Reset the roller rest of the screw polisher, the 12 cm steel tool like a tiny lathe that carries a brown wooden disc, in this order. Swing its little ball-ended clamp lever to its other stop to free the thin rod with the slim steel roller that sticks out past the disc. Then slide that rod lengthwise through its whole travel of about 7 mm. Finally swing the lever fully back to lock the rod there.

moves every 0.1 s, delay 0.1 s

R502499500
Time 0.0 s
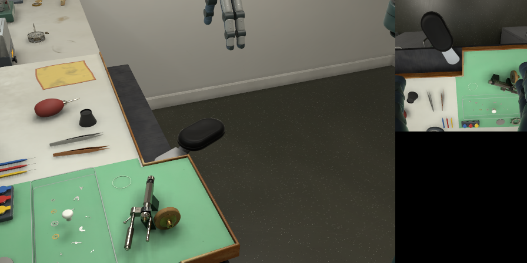C535 R510559417500600500534500406106t500437622i510562623m490562623e563483407

R501502500
R501508500e500509500
R502516500e501518500
R502522499e501522500
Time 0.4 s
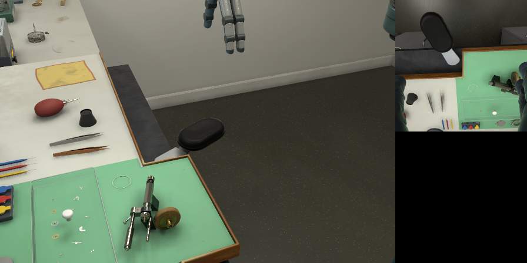C535 R510563417500600500534500406106t500437622i510562623m490562623e563487407

R501526499e498522500
R501524500e498521500
R501520500e500520500
R502518500e501520500
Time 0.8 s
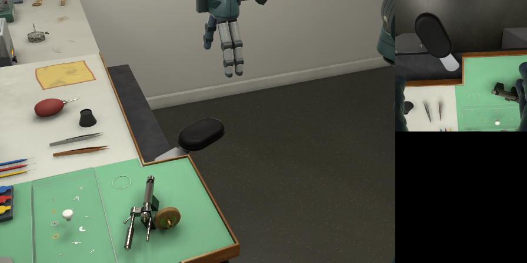C535 R510573417500600500534500406106t500437622i510562623m490562623e563496407

R502517500e501520500
R501512500e502518499
Re502510499
hold
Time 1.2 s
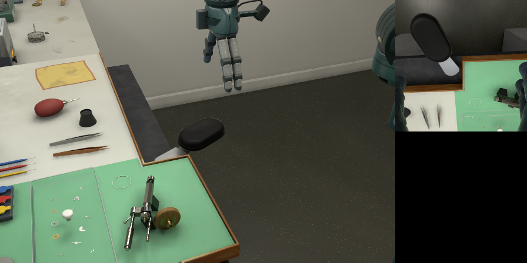C535 R510579417500600500534500406106t500437622i510562623m490562623e563502407

hold
R502500500
hold
R501500499t500506500i500494500m500494500
R500501497500502500500t500512500i500488500m500488500
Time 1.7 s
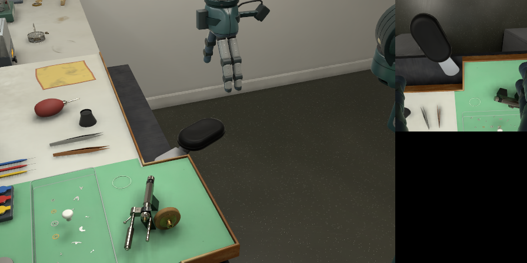C535 R510579417500600500534500406106t500438623i510561624m490561624e563503407

R498502494500506500500t500511500i500489500m500489500
R496504491500510500500t500509499i500490499m500490499
R494506487500513501500t500507499i500490499m500490499
R491508483500517501500t500506500i500489500m500489500
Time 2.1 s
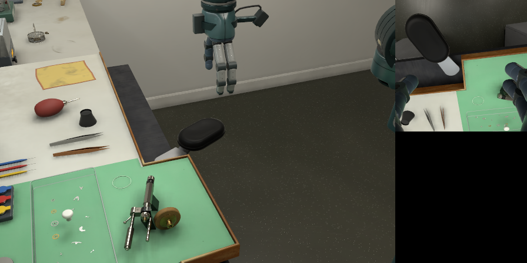C535 R508580414500600500524500403082t500450622i510548623m490548623e562503406

R490509479500520500500t500506500i500488500m500488500
R488511476500523500500t500506500i500488500m500488500
R487512474500526500500t500508500i500488500m500488500
R486513473500528500500t500508500i500488500m500488500
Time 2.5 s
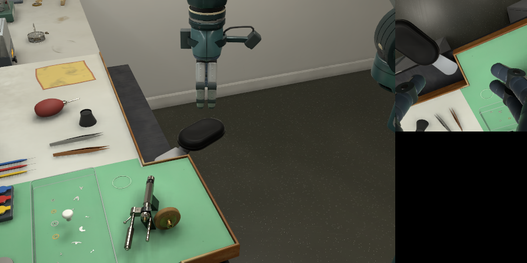C535 R502585405500600500492500400061t500458622i510534623m490534623e556505401

R485513471500529501500t500509500i500495500m500495500
R484514470500530501500t500508500i500495500m500495500
R483514469500531500500t500511500
R483515469500531500500t500504499i500495499m500495499
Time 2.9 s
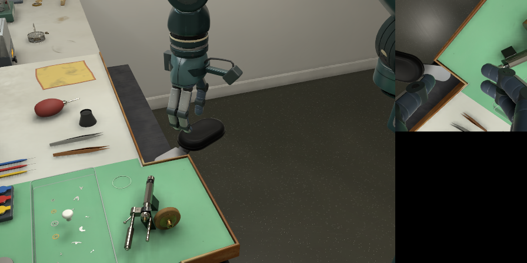C535 R494592390501600500445500417041t500470622i510525623m490525623e546511391

R484515469500531501500t500501500i500499500m500499500
R484514471500530501500t500503500i500498500m500498500
R485513472500529501500t500514497i500491498m500491498
R485513473500528501500t500504500i500501500m500501500
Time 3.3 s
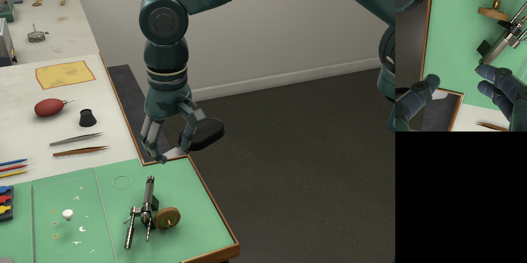C535 R486598377500600500414501449030t500476622i510521623m490521623e539519382

R486512474500526501500
R488510478500523501500i500505501m500505501
R490509481499520501500
R492508484499517500500
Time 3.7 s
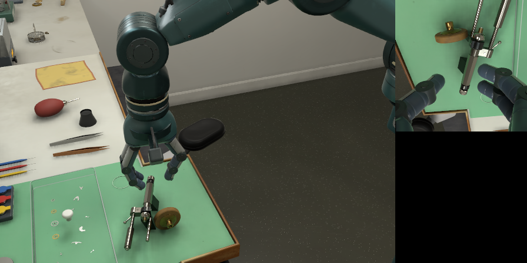C535 R481603368500600500402500479032t500476622i510523623m490523623e535525376

R493506487500514500500
R495504492500510501500
R498502495500505501500
R500500499500502500500
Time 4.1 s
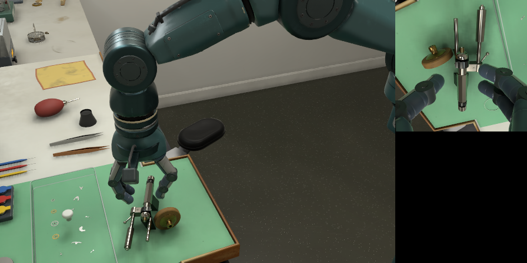C535 R478606362500600500400500497033t500476622i510524623m490524623e533531372

hold
R501500501
hold
R501500502
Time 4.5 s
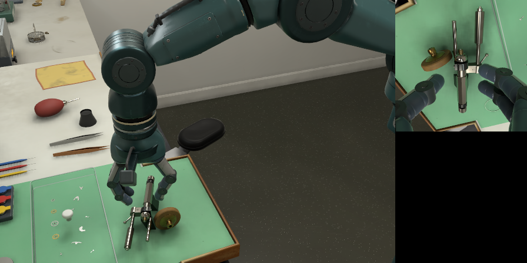C535 R478606362500600500400500499033t500476622i510524623m490524623e532532372

R501501505
R502503508
R502505512
R501506514
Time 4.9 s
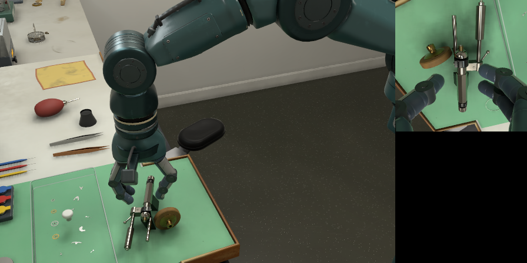C535 R478607364500600500400500498033t500476622i510524623m490524623e532532373

R501508513
R501508511
R501508508
R502508506
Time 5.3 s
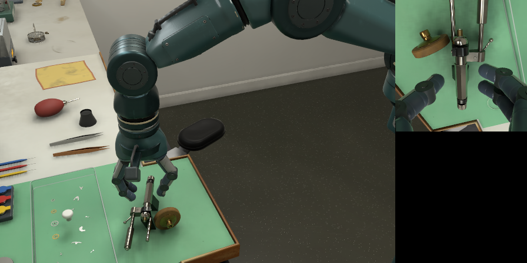C535 R478611369500600500400500498033t500476622i510524623m490524623e531533376

R502508505
R501507504
R501505503
R501503502
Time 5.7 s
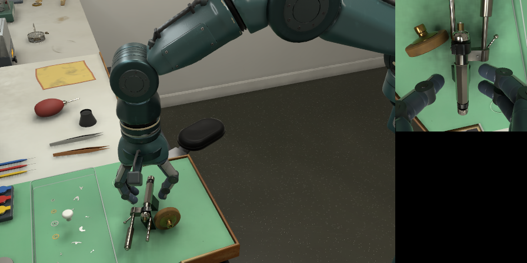C535 R478614371500600500400500498033t500476622i510524623m490524623e531534377

R501502501
hold
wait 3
R502499501
R502498501
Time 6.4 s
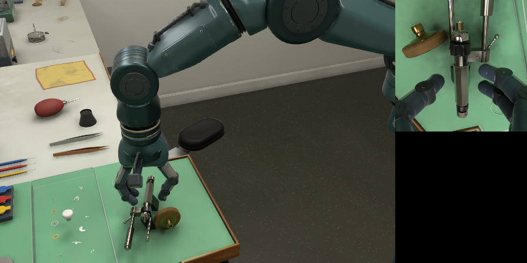C535 R478615371500600500400500498033t500476622i510524623m490524623e531534377

hold
R502499501
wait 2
Rt500505500i500495500m500495500
R500500501
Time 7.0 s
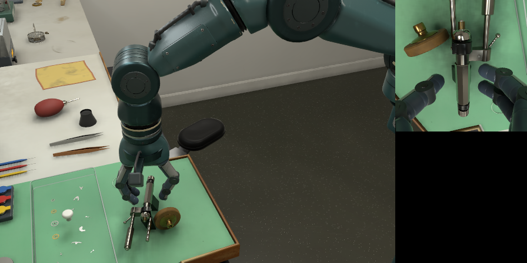C535 R478615371500600500400500498033t500476622i510523623m490523623e531534377

Rt500505500i500495500m500495500
R500499500t500505500i500495500m500495500
Rt500505500i500495500m500495500
Rt500505500i500495500m500495500
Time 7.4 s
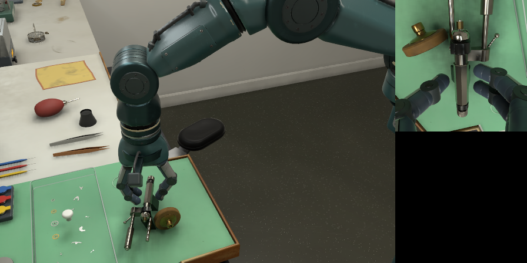C535 R478615371500600500400500498021t500482622i510518623m490518623e531535377

Rt500505500i500495500m500495500
Rt500505500i500495500m500495500
Rt500501500i500495500m500495500
Rt500502499i500498499m500499499
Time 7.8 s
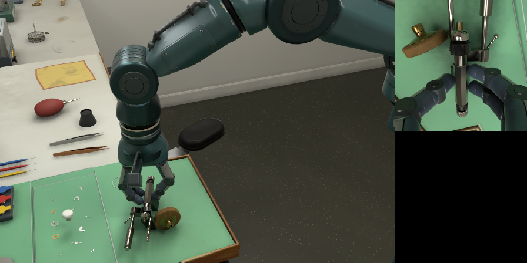C535 R478615371500600500400500498011t500487623i510513624m490513623e531535377

R501499502t500507497i500496498m500496498
R501499502500501500500t500511495i500493497m500493497
R501499503t500512495i500492497m500492497
R501499504i500491497
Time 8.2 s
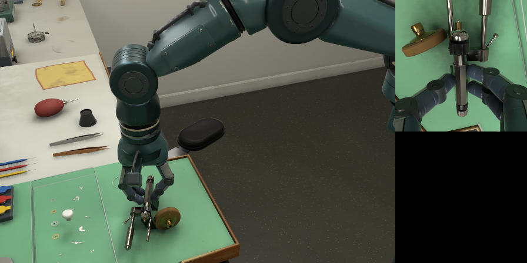C535 R478614371500600500400500499009t500488622i510512623m490512623e530535377

R500499504m500491497
R500499504
hold
R501499503
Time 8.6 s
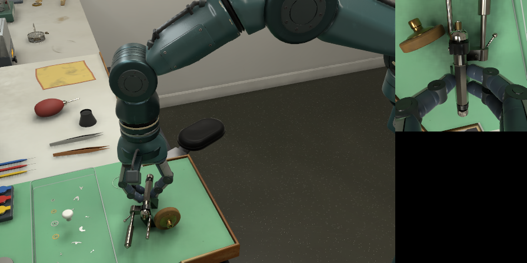C535 R477614372500600500400500499009t500488622i510512623m490512623e530535378

hold
R501500502
hold
R501500502
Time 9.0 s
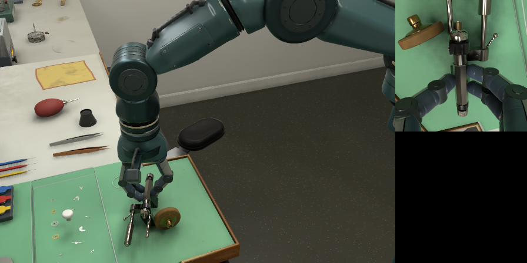C535 R477614373500600500400500499009t500488622i510512623m490511623e530535378

hold
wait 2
Rt500505498i500496498m500496498
Rt500501500i500499500m500499500
Rt500499500i500501500m500501500
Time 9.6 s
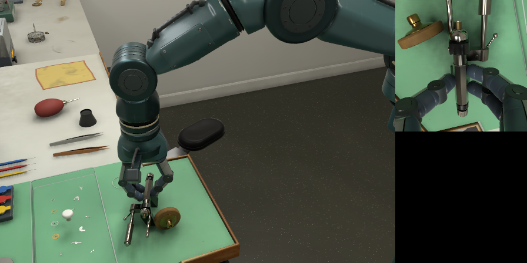C535 R477615373500600500400500499009t500488622i510512623m490512623e530535378

R501500501t500497500i500503500m500503500
Rt500496500i500504500m500504500
Rt500492500i500508500m500508500
Rt500485500i500515500m500515500
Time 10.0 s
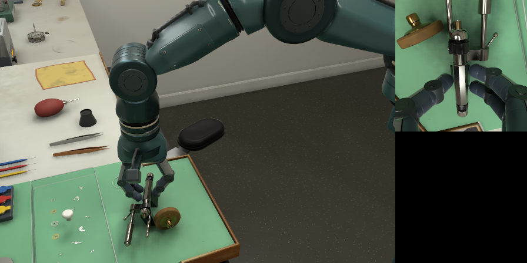C535 R477615373500600500400500499019t500483622i510517623m490516623e530535378

Rt500481500i500519500m500519500
hold
hold
hold
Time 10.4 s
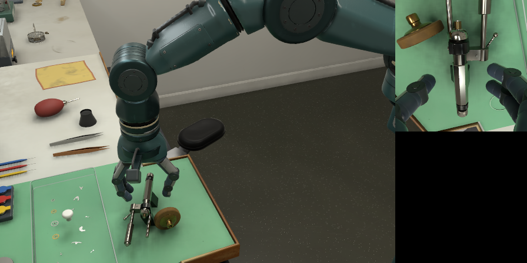C535 R477615373500600500400500499053t500466622i510533623m490533623e530535378

hold
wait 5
R501499500501499501500
R500498499502498501500
R500498497504497501500
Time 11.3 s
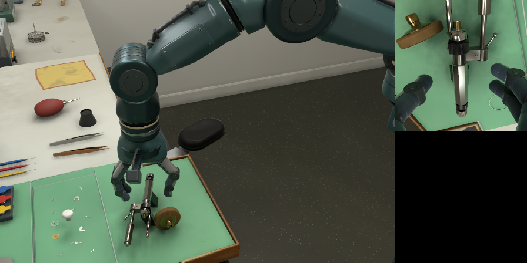C535 R477615373500600501400500498056t500464622i510535623m490535623e530535378

R500498497505496501500
R499498496506496501500
R498498496506496501500
R498498496506496501500
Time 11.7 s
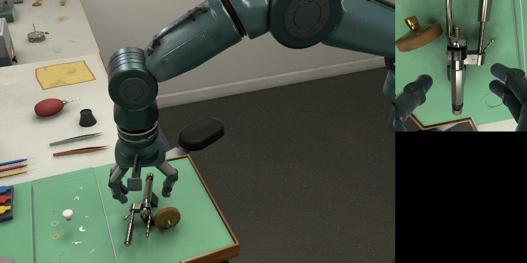C535 R476614371498600509400499493056t500464622i510535623m490535623e531535375

R499499495507495501500
R498500494508494501500
R497500494509493501500
R497500494510493501500
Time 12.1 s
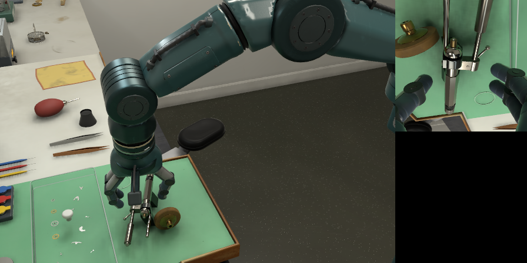C535 R475614369496598520401499485056t500464622i510535623m490535623e530538370

R498500494509494501500
R499500496507495501500
R500501498505497501500
R500504500
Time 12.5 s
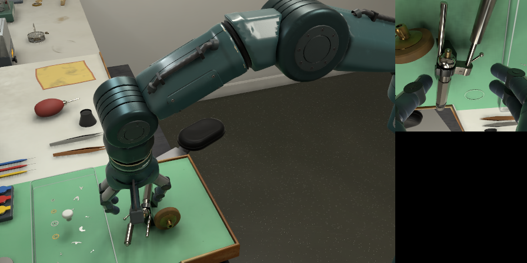C535 R473614367493595531403500476056t500464622i510535623m490535623e531541365

R501506502
R502508503
R502509503
R502509503
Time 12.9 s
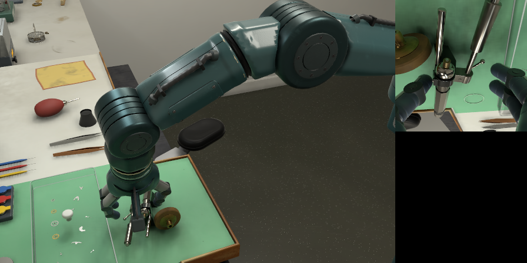C535 R473617367492594532403500476056t500464622i510535623m490535623e530543364

R501508502
R501506502
R502503501
R502501501
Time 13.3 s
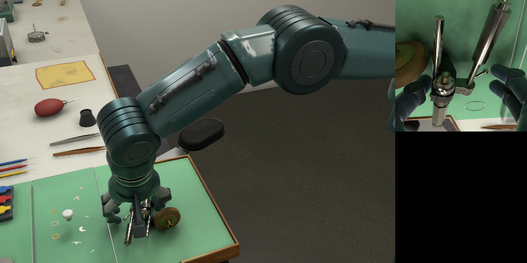C535 R473621367492594532403500476056t500464622i510535623m490535623e530546364

hold
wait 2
R500498501500499499500t500509500i500492500m500492500
R500498501499498498500t500512500i500488500m500488500
R501498501499497498500t500511500i500488500m500488500
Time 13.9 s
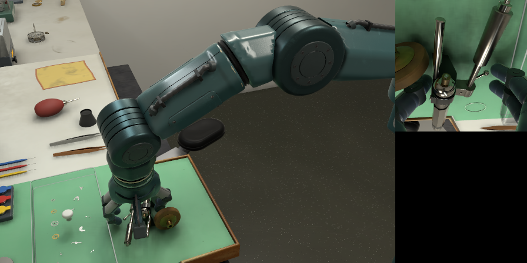C535 R473621367493594532403501475053t500466622i510534623m490534623e530546364

R502499501500497498500t500503499i500498499m500498499
R503499500500498498500t500506498i500496499m500498499
R504500500500498498500t500510497i500494498m500496498
R505500499500498498500t500505499i500496499m500498499
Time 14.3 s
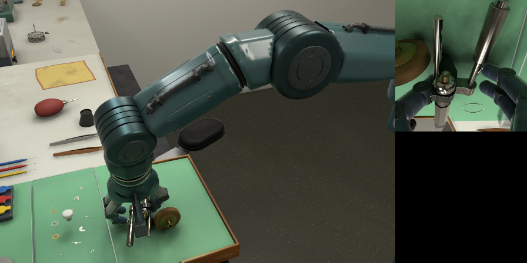C535 R473620367495595531404504472037t500474622i510526623m490525623e529547364

R505500499500498498500t500503500i500495499m500497500
R503500500500497498500t500502500i500494499m500497500
R502500501500497497500
Rt500503500i500495500m500497500
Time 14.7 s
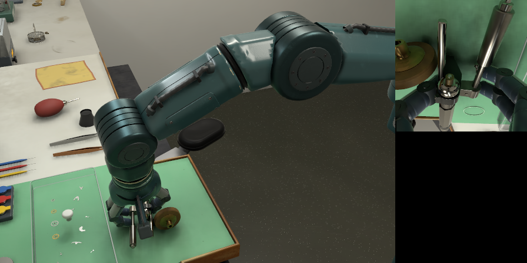C535 R475621366496595531405507468029t500479621i510523622m490521622e529548364

hold
hold
hold
Ri500497500
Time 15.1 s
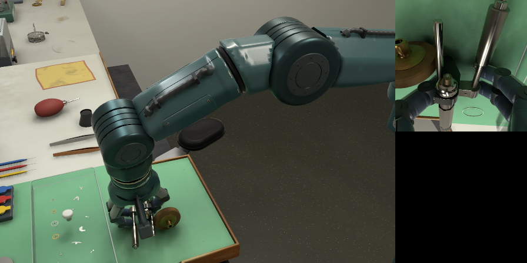C535 R475621366498595531406508467027t500479622i510522623m490520622e529549364

Rt500502500m500499500
R502499502
R502499503t500501500i500498499
Rm500499500
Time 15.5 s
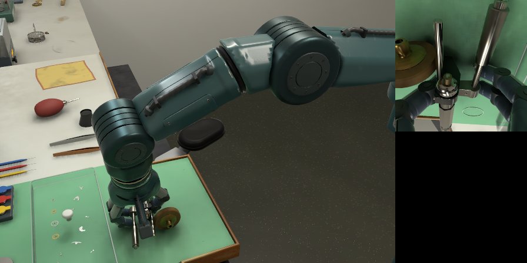C535 R475621366498595531406508467028t500479622i510522623m490521622e529549364

Rt500500499i500499500
Rt500499500m500500501
hold
Ri500499500m500501500
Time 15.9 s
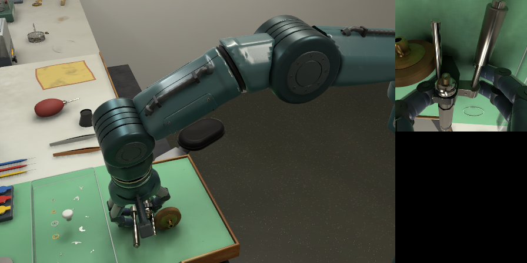C535 R475621367498595531406508467029t500478622i510522623m490521623e529549364

Rt500501500i500500499m500500499
Rt500499500i500502500m500501500
Rt500497500i500503500m500503500
Rt500496500i500504500m500505500
Rt500491500i500509500m500509500
Rt500490500i500509500m500510500
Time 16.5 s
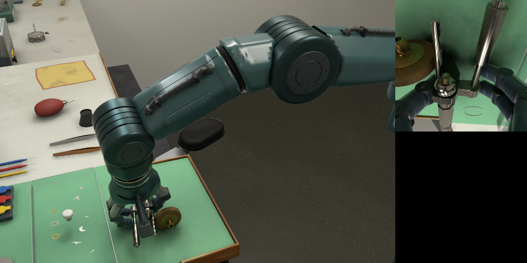C535 R475621367498595531406509467034t500475622i510525623m490523623e529549364

Rm500508500
hold
hold
hold
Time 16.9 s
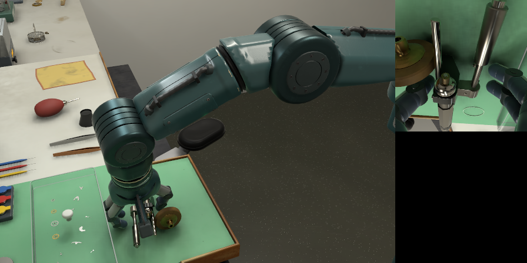C535 R475621367498595531406509467052t500466622i510533623m490533623e529549364

hold
R501498501
hold
R502498500
hold
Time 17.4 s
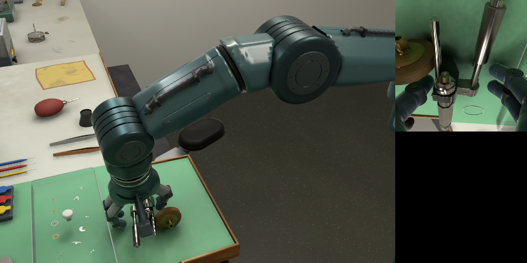C535 R475621367498595531406509467053t500466622i510534623m490533623e529549364

R502496500
R502493499
R503489497
R503486495
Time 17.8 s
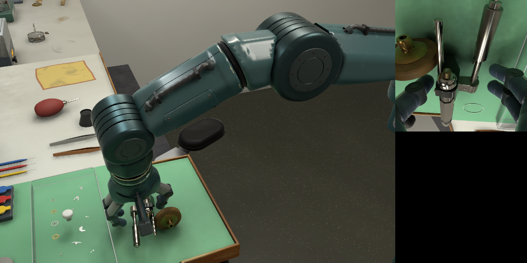C535 R475619366498595531406509467053t500466622i510534623m490533623e529548364

R504484494
R504483493
R504484493
R504487493
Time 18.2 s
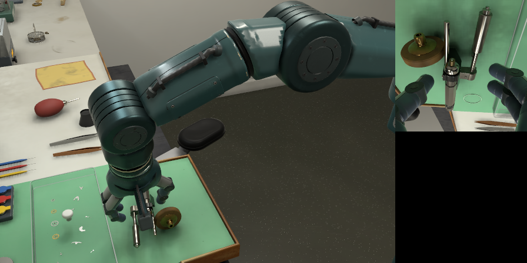C535 R476611362498595531406508467053t500466622i510534623m490533623e531543362

R504491495
hold
hold
hold
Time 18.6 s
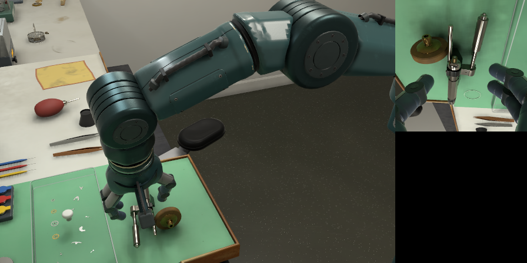C535 R477609360498595531406508467053t500466622i510534623m490533623e532542361

R502497500497500504500t500504500i500496500m500496500
R505495499495500509500t500512500i500488500m500488500
R508493498492500515500t500512500i500488500
R510492496489499519500t500512500i500488500m500488500e523454514
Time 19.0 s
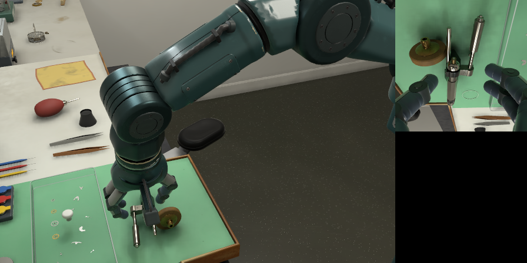C535 R477608359489596527406498467040t500472622i510527623m490527623e534534362

R512492496487499521500t500503500i500498500m500498500
R511495497487499521500t500511497i500491498m500491498
R509498497490499517500t500504500i500495500m500495500
R506501498493500512500t500510497i500492498m500493498
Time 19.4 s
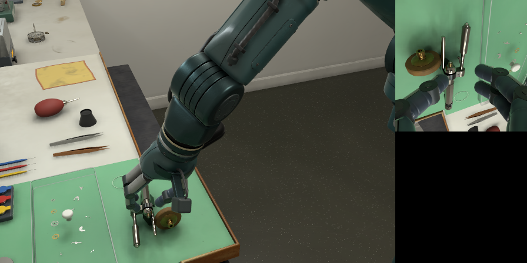C535 R481605357457590508413461469018t500484621i510517622m490516622e546515367

R505502498494500509500t500499501i500499501m500500501e504495504
R506502500495500508500t500505499i500496499m500496499e502498508
R506502501495500509500t500496502i500501501m500501501e502500511
R505502500493500510500t500497501m500501501e502504515
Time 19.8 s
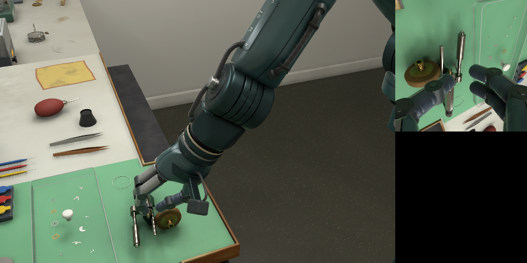C535 R483606356445584502419448472012t500487621i510514622m490514622e547514370

R505503500492499512500i500502501e503508516
R506503499492499512500e505511515
R506503497492499513500
R507505497491499516500
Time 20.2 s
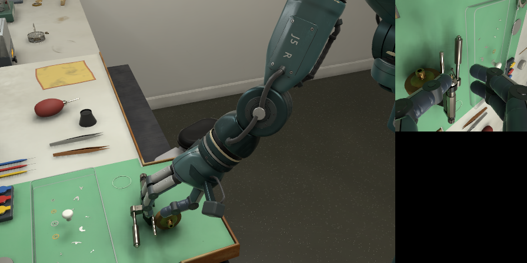C535 R484607355433574494429434477017t500484622i510515623m490515623e549516375

R508507497489499518500e510527509
R507505497490499515500e510524507
R506503498493499510500e507517504
R503502498496499505500e504510503
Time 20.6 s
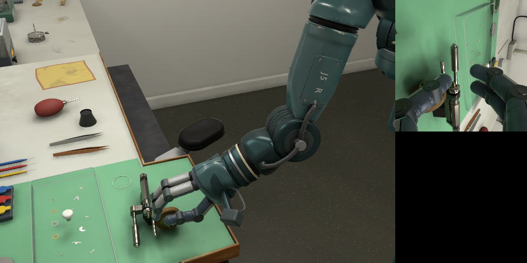C535 R487609354417554484447416487017t500483622i510515623m490516623e554527379

hold
hold
hold
hold
R502499501
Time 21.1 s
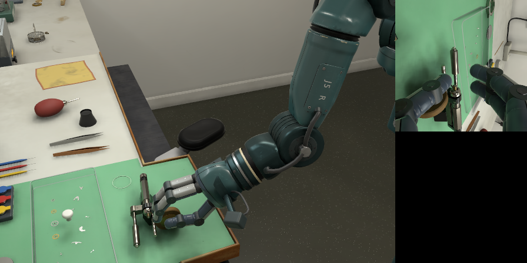C535 R487610354417553483449415488017t500483622i510515623m490516623e554528379

R501500501
R500502501
R500505501
R500508500e500509501
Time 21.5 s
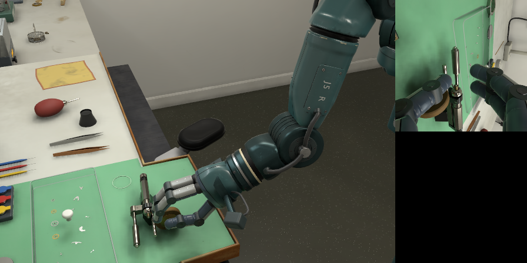C535 R487610354417553483448415488017t500483622i510515623m490516623e554528379

R500510500
R500511500
R499510500
R499508499
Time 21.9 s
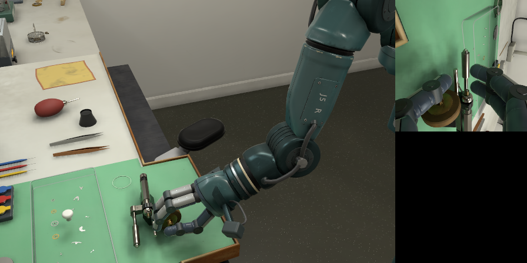C535 R486616354417553483449415488017t500483622i510515623m490516623e552533379

R497506499
R493504499
R490503499
R488502499
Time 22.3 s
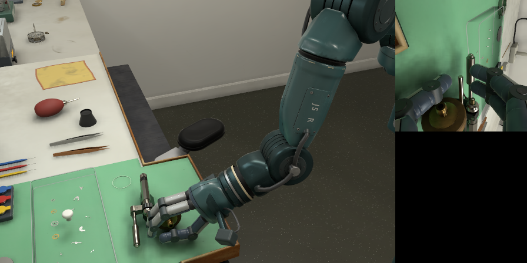C535 R484618353417553483448415488017t500483622i510515623m490516623e551536378

R489501499
R491501500
R492500500
R494500500
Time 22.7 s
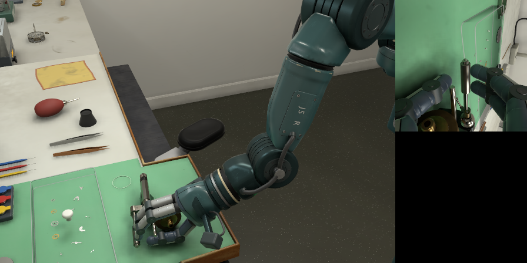C535 R478619353417553483448415488017t500483622i510515623m490516623e548538378

R495500499
R497500500
hold
R500499500
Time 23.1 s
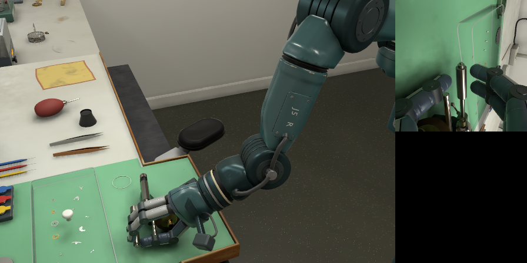C535 R476619352417553483448415488017t500483622i510515623m490516623e547539378

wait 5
R500499500
hold
hold
hold
Rt500504500i500495500m500495500
hold
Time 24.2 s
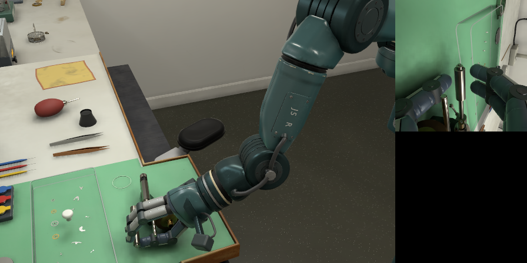C535 R476619352417553483448415488016t500484622i510515623m490515623e547539378

Rt500504500i500495500m500495500
Rt500504500i500494500m500495500
Rt500499500i500495500m500495500
Rt500499500i500499500m500494500
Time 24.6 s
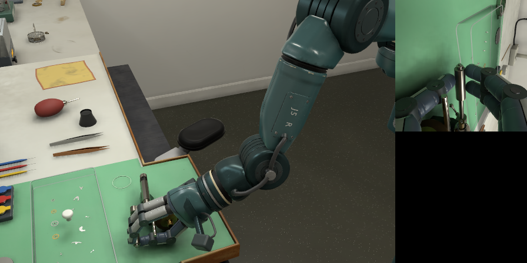C535 R476619352417553483449415488008t500487622i510510624m490510624e547539378

Rt500506498i500496498m500497498
Rt500512495i500493496m500494496
Rt500516493i500490495m500491495
Rt500514494
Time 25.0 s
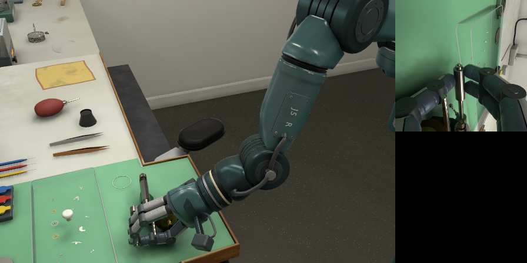C535 R476619352417553483448415488006t500488622i510509623m490509623e547539378

R501500500
hold
hold
R501500500
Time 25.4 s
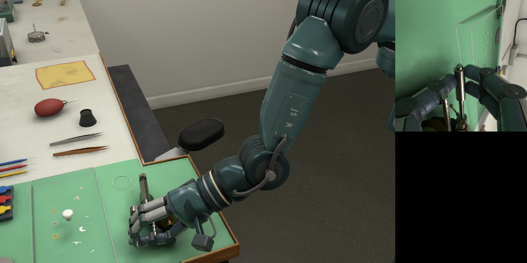C535 R476619352417553483448415488005t500489622i510509623m490509623e547539378

hold
R501500501
R500500501500501500500
R499500501500502500500
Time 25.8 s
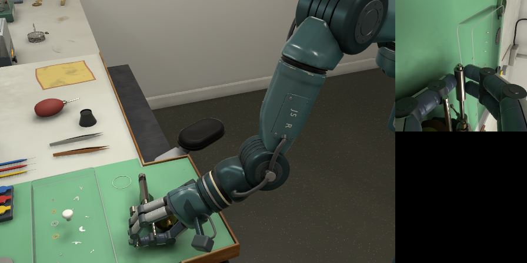C535 R476619352417553483448415488005t500489622i510509623m490509623e547539378

R498499500501503500500e509511506
R497499500500504500500
R498499501499505500500
R496500501500506500500
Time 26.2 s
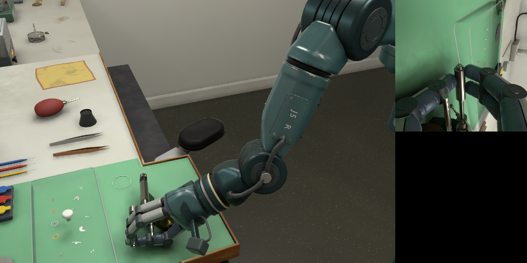C535 R475619352416553488448415491005t500489622i510509623m490509623e549542378

R495500500500505500500
R497499500500503500500
R499498500500502500500
R501499500
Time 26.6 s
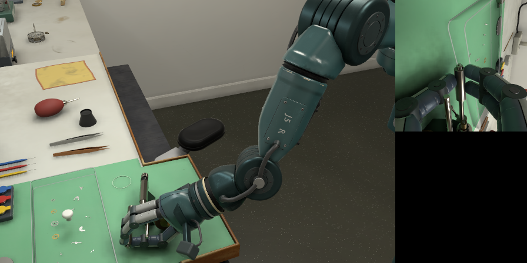C535 R473619352416553493447415494005t500489622i510509623m490509623e548542376

hold
R501501501
hold
R501500500
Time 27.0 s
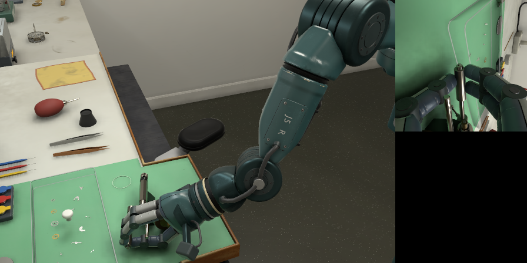C535 R473620352416553493447415494005t500489622i510509623m490509623e548543376

hold
R501499499
hold
R501499498
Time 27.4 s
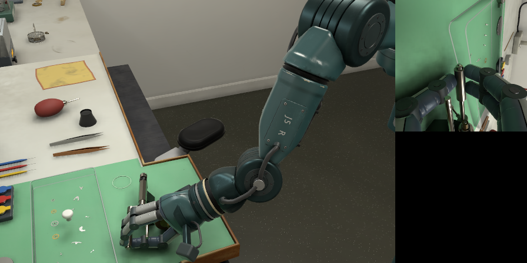C535 R473620352416553493447415494005t500489622i510509623m490509623e548543376

hold
R501499498
R501499498
R501499498
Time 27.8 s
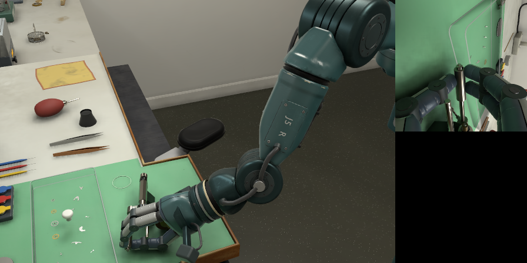C535 R473620351416553493447415494005t500489622i510509623m490509623e548543375

hold
R501500498
hold
R501499499
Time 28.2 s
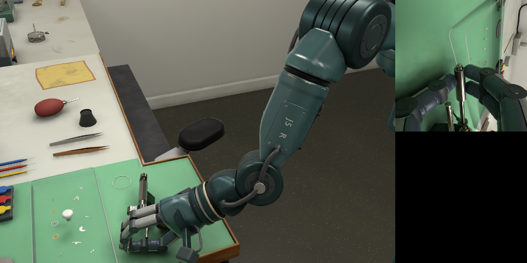C535 R473620350416553493447415494005t500489622i510509623m490509623e548543375

R501499499
hold
R501499500
R501498500
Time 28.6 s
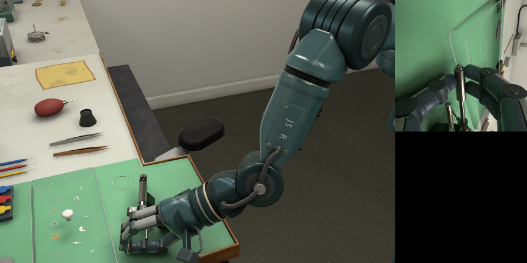C535 R473620349416553493447415494005t500489622i510509623m490509623e548543374

hold
R501498500
hold
hold
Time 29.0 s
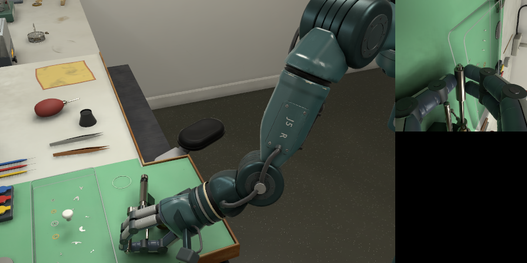C535 R473619349416553493447415494005t500489622i510509623m490509623e548543374

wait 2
R501498500
hold
R501498500
R501498499
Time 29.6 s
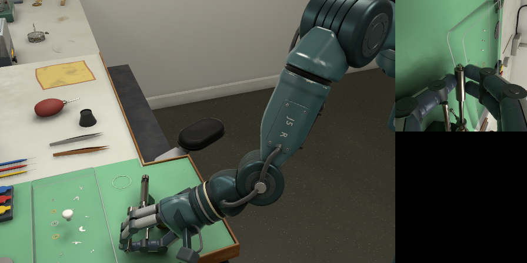C535 R473619349416553493447415494005t500489622i510509623m490509623e548542374

R501499498
R501499498
R501499497
R501499496
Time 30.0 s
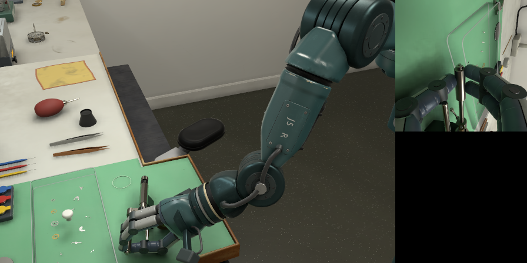C535 R473619348416553493447415494005t500489622i510509623m490509623e548542374

R501499496
hold
R501499499
hold
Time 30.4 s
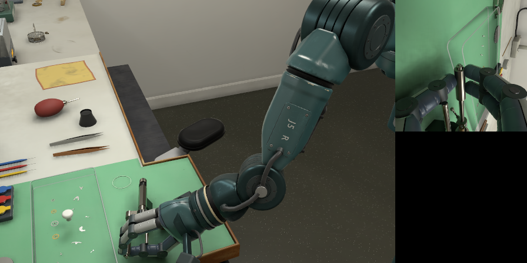C535 R473619347416553493447415494005t500489622i510509623m490509623e548542373

R501499500
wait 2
Rt500506497i500495498m500495498
Rt500501500i500499500m500499500
Rt500499500i500502500m500502500
Rt500498500i500503500m500503500
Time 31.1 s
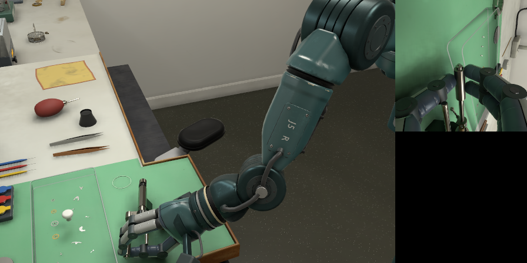C535 R473619347416553493447415494007t500488622i510509623m490509623e548542373

Rt500497500i500504500m500504500
Rt500497500
Ri500504500m500504500
Rt500499500
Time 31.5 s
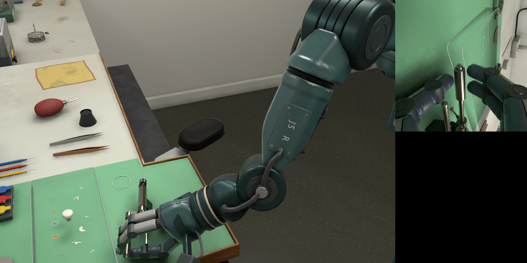C535 R473619347416553493447415494016t500484622i510514623m490514623e548542372

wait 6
R502499501
R505499501
R508498501
R511498502
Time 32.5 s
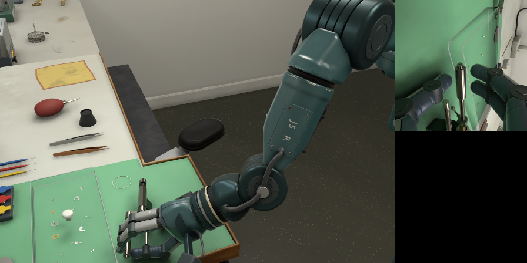C535 R474619347416553493447415494017t500484622i510516623m490516623e549542373

R513498502
R513498502
R513497501
R512496502
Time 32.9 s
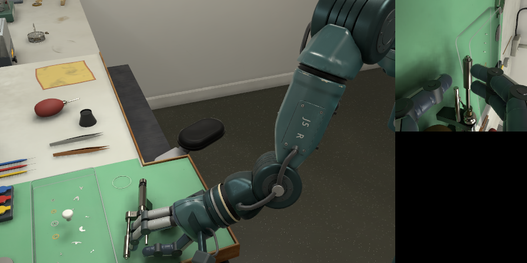C535 R480618347416553493447415494017t500484622i510516623m490516623e552540373

R510495503
R507494505
R504493506
R503493505
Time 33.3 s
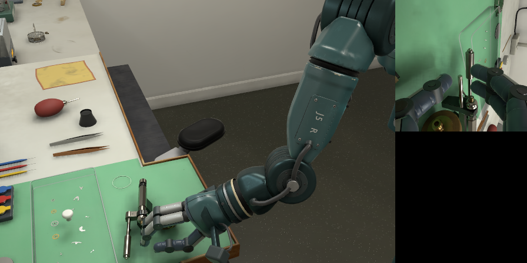C535 R483616349416553493447415494017t500484622i510516623m490516623e554537374

R502494503
hold
R501499502
hold
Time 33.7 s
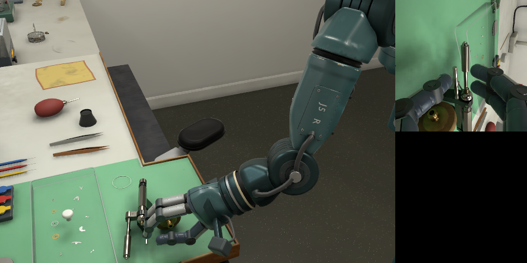C535 R484614349416553493447415494017t500484622i510516623m490516623e554536375

hold
R500499501500502501500t500491500i500508500m500508500
R500499501500505501500t500483500i500516500m500516500
R500499502500508501500t500482500i500518500m500518500
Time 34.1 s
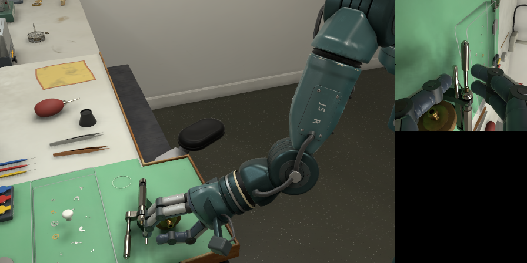C535 R484614350415553494447415495020t500482622i510517623m490517623e554536374

R500499503499511502500
R500498504499514502500
R499498504499515502500
R499498504499516503500i500501500m500501500
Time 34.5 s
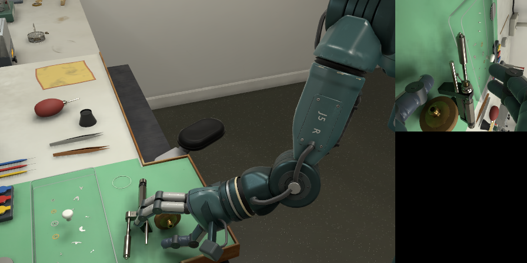C535 R483614351414551507449414504054t500465622i510534623m490534623e554537370

R499498505499516503500
R499498505500514502500
R499498505500512502500
R498498505499509502500
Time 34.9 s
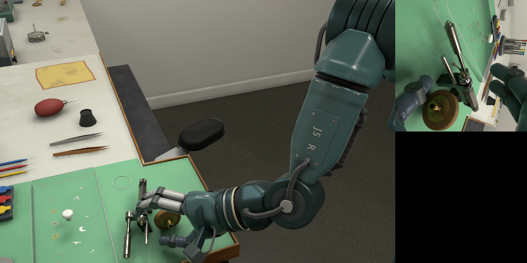C535 R482613353416548526454413516056t500464622i510535623m490535623e552539364

R497499505499506502500
R496500505
R495500504500501501500
R494501504
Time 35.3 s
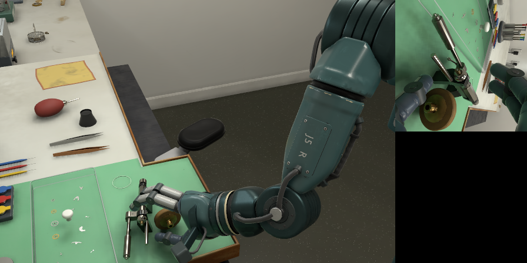C535 R481613355418547534458412521056t500464622i510535623m490535623e550541362

R493502505
R492502505500500501500
R493501504
R495501503
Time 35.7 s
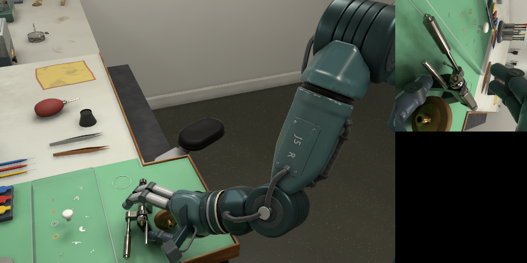C535 R477614357418546534459411521056t500464622i510535623m490535623e549542363

R497500502
hold
hold
R501500501
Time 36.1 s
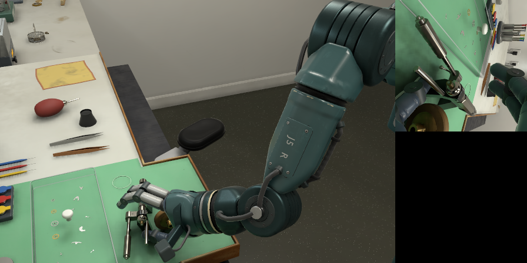C535 R476614357418546534459411521056t500464622i510535623m490535623e548543363

hold
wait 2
R499499502
R497500503
R494500504
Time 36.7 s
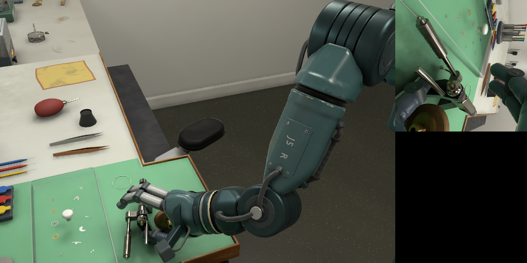C535 R475615358418545534459411521056t500464622i510535623m490535623e547544364

R493500504
R494500504
R496500503
R498500502
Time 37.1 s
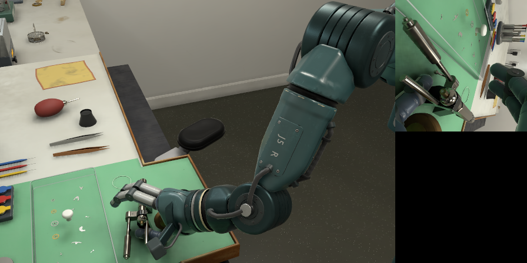C535 R472615359418546534459411521056t500464622i510535623m490535623e546545365

hold
hold
Rm500492500
Rm500487501
Rm500484499
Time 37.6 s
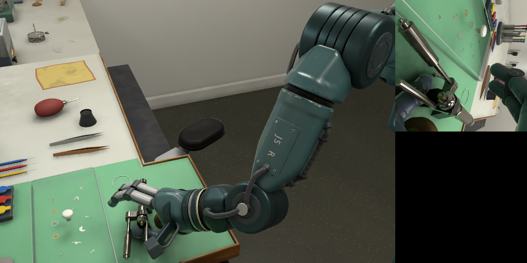C535 R472615359418546534459411521054t500464622i510535623m490531623e546545365

Rm500484498
Rm500484497
Rm500486497
Rm500486497
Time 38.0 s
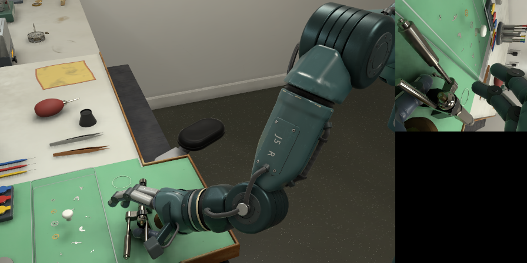C535 R472615359418546534459411521046t500464622i510535623m490514622e546545365

hold
hold
hold
R500499501
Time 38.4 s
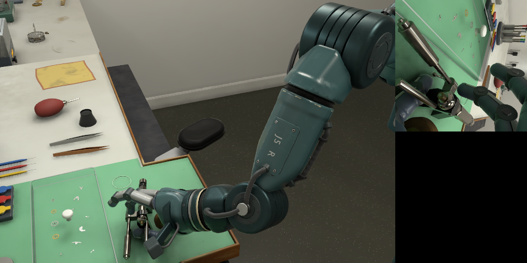C535 R472615359418546534459411521039t500464622i510535623m490501619e546545365

R499499502
R499500502
R499500502
hold
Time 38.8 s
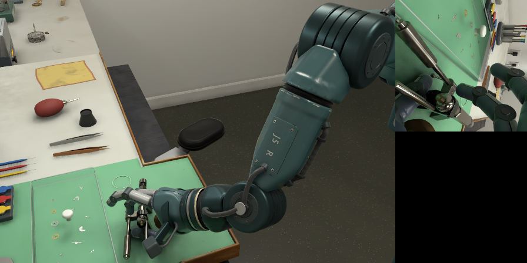C535 R471615359418546534459411521039t500464622i510535623m490501619e545545365

R500499501
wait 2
Rm500498499
hold
Rm500498499
Rm500498499
Rm500498499
Rm500498499
Rm500498499
Rm500498499
Rm500498499
Rm500498499
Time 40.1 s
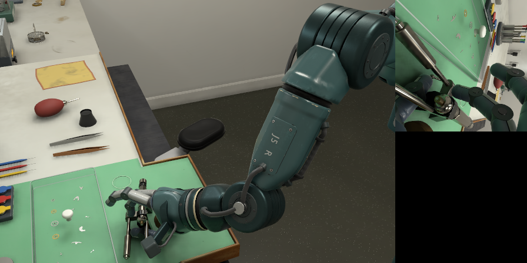C535 R471615360418546534459411521036t500464622i510535623m490494616e545545365

Rm500498499
Rm500498499
Rm500497498
R501499501501500501500m500497498
Rm500497498
R501499501500501501500m500497498
R501499501500501502500
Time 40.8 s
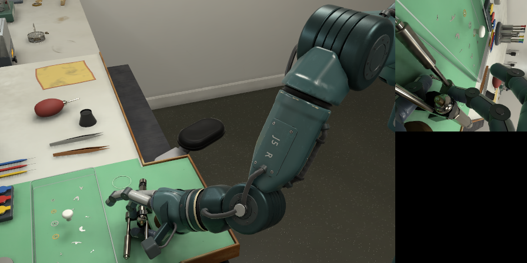C535 R471615360417544535460410520035t500464622i510535623m490493615e545545365

R500499501501501503500
R500499500501500503500
R500499500501500503500t500501500
R501499501502501503500m500499499
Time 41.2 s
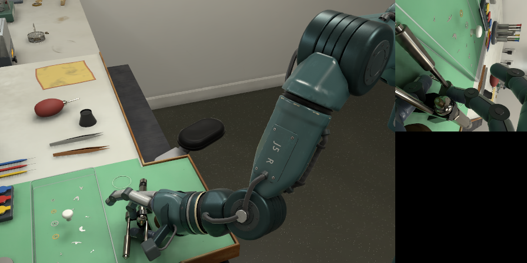C535 R470615359416540536464409519035t500464622i510535623m490492614e545547364

R501499501502501504500
R500499500501501504500
R500499500501500503500
R500499501501500503500
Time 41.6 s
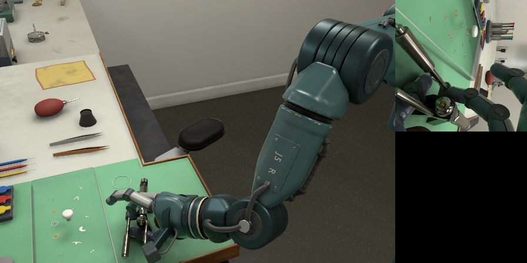C535 R470615359415536538469407518034t500464622i510535623m490491614e545549363

R500499501501500503500
R499499501501499503500
R499499501501499503500
R499499501501498503500
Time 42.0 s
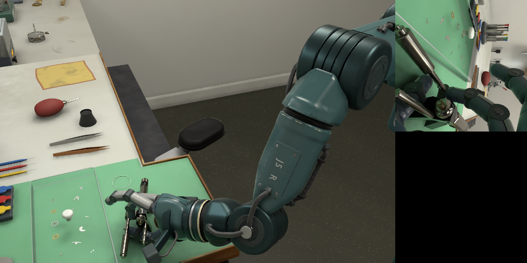C535 R470614359413532538473405516034t500464622i510535623m490491614e545551363

R499499501501497503500
R499499501501497503500
R499499502501498503500
R499499502501498502500
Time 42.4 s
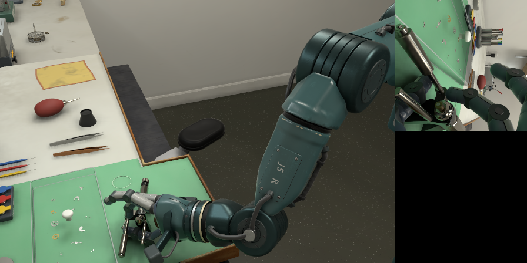C535 R469614359410527535477404513034t500464622i510535623m490491614e545553363

R499499501501498502500
R500499501501498502500
R500499501
R500499501500499501500
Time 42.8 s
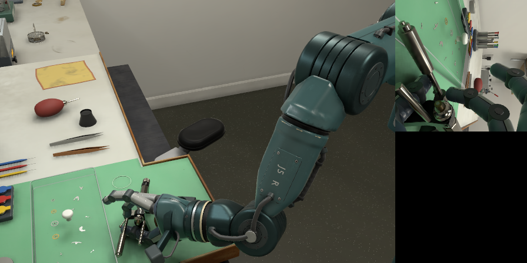C535 R468614359409524533478403511034t500464622i510535623m490491614e545554364

R500499501500499501500
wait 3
Rm500499499
hold
Rm500499499
Rm500499499
Rm500499499
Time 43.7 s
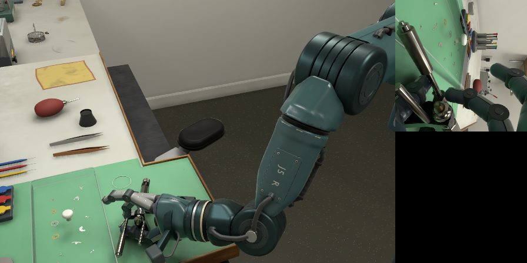C535 R468614359408523532479403511033t500464622i510535623m490489612e545554364

Rm500499499
Rm500499499
Rm500499499
hold
Rm500499499
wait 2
R501499502500501500500m500500499
R500499502500502500500
R500499502500503500500m500500499
R500500502500504500500m500499499
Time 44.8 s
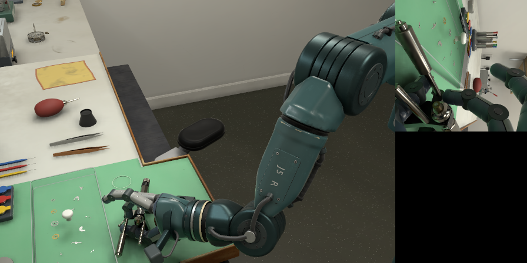C535 R468614360409524535479403511033t500464622i510535623m490488610e545554364

R500499502500504500500m500499498
R500499503500503500500
R500499502
Rm500499499
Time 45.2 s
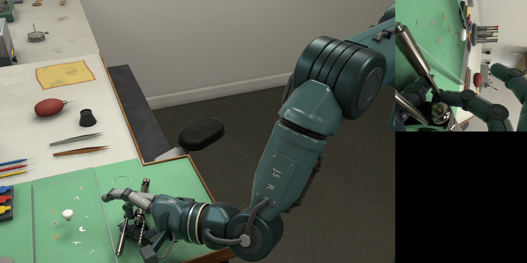C535 R468614360411524538479403512032t500464622i510535623m490487608e545555363

Rm500499499
hold
Rm500501499
Rm500500499
Rm500500499
Rm500499498
hold
hold
Rm500498498
hold
hold
Rm500499498
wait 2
Rm500499499
Rm500500501
Rt500498500i500502500m500501501
Rt500497500i500503500m500503501
R502499501t500495500i500505500m500504501
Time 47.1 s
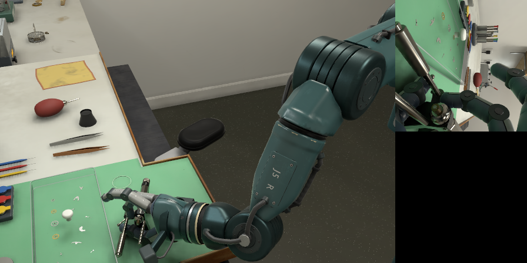C535 R468614360411524538480403512033t500464622i510535623m490487606e545555363

Rm500513507
Rt500498500i500501500m500526513
R502500500500501500500t500499500i500497500m500531513
R502500500499504498500i500496500m500530510
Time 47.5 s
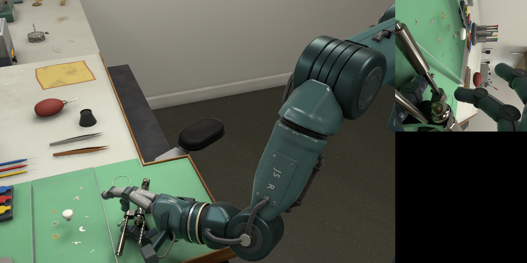C535 R468614360411524539480403512049t500460622i510538623m490510618e545555363

R502501500497507496500m500523505
R502501500497509495500m500515502
R502501500496509493500
R503501500496505492500t500499500m500504500
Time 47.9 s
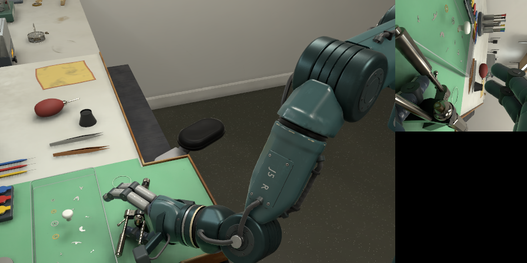C535 R469615360417531547475405518057t500461622i510536623m490532623e544554360

R504500500495500491500
R505500501495499492500t500497500
R506499500496499494500t500496500m500501500
R510499496
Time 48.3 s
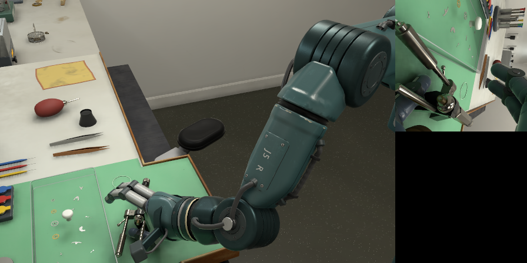C535 R471615360422544545464410525058t500462622i510535623m490534623e544548361

R514498493t500496500
R515497493
R513496494500500499500t500496500
R510495495499500499500
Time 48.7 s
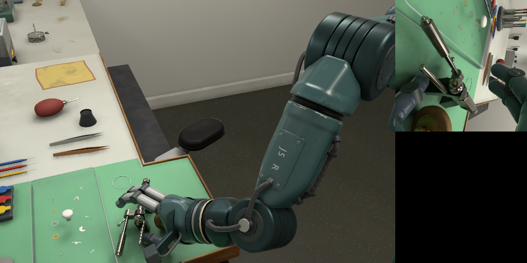C535 R476614357423545545463411526061t500460622i510535623m490534623e546546359

R508493496499500498500t500501500
R506488497500501494500t500505500
R504482496502502491500t500506500
R502478497502502489500
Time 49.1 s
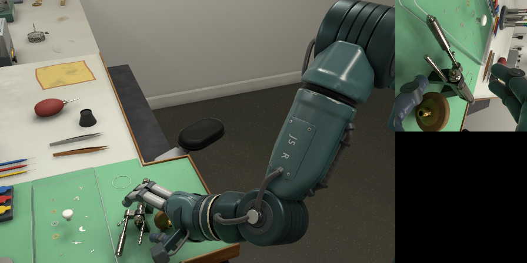C535 R479609354427551546456414526058t500462622i510535623m490534623e548539358

R502476497502502490500
R505476498502502494500
R507477498501501498500
R507479498
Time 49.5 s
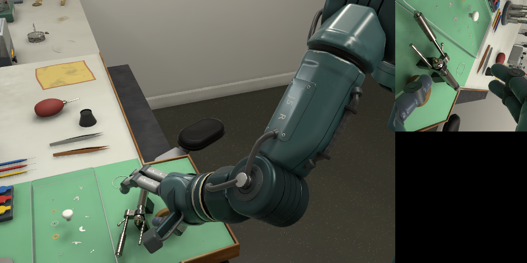C535 R481600353434557548448418525056t500464622i510535623m490534623e549531359

R506481499
R505485499
R504490500
R503494500
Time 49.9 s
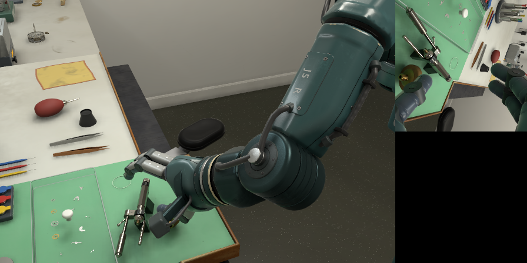C535 R483593352434557548448418525056t500464622i510535623m490534623e552527359

hold
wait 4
R500500502
hold
hold
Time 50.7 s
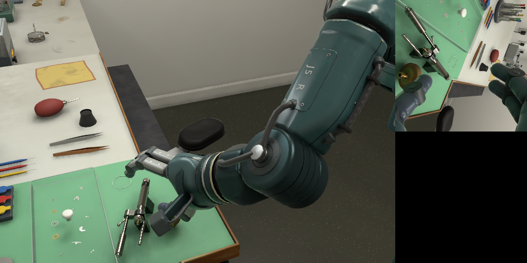C535 R483593352434557548448418525056t500464622i510535623m490534623e552527359

R501499502
hold
hold
hold
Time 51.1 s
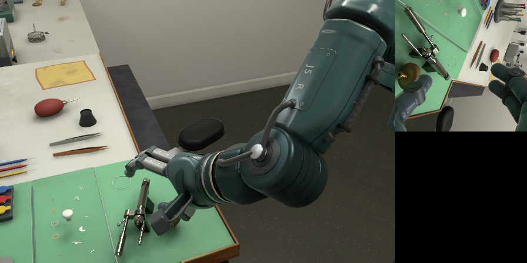C535 R483593352434557548448418525056t500464622i510535623m490534623e552527359

hold
hold
hold
hold
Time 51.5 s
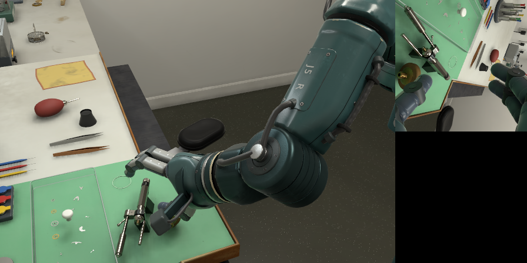C535 R483593352434557548448418525056t500464622i510535623m490534623e552527359

done
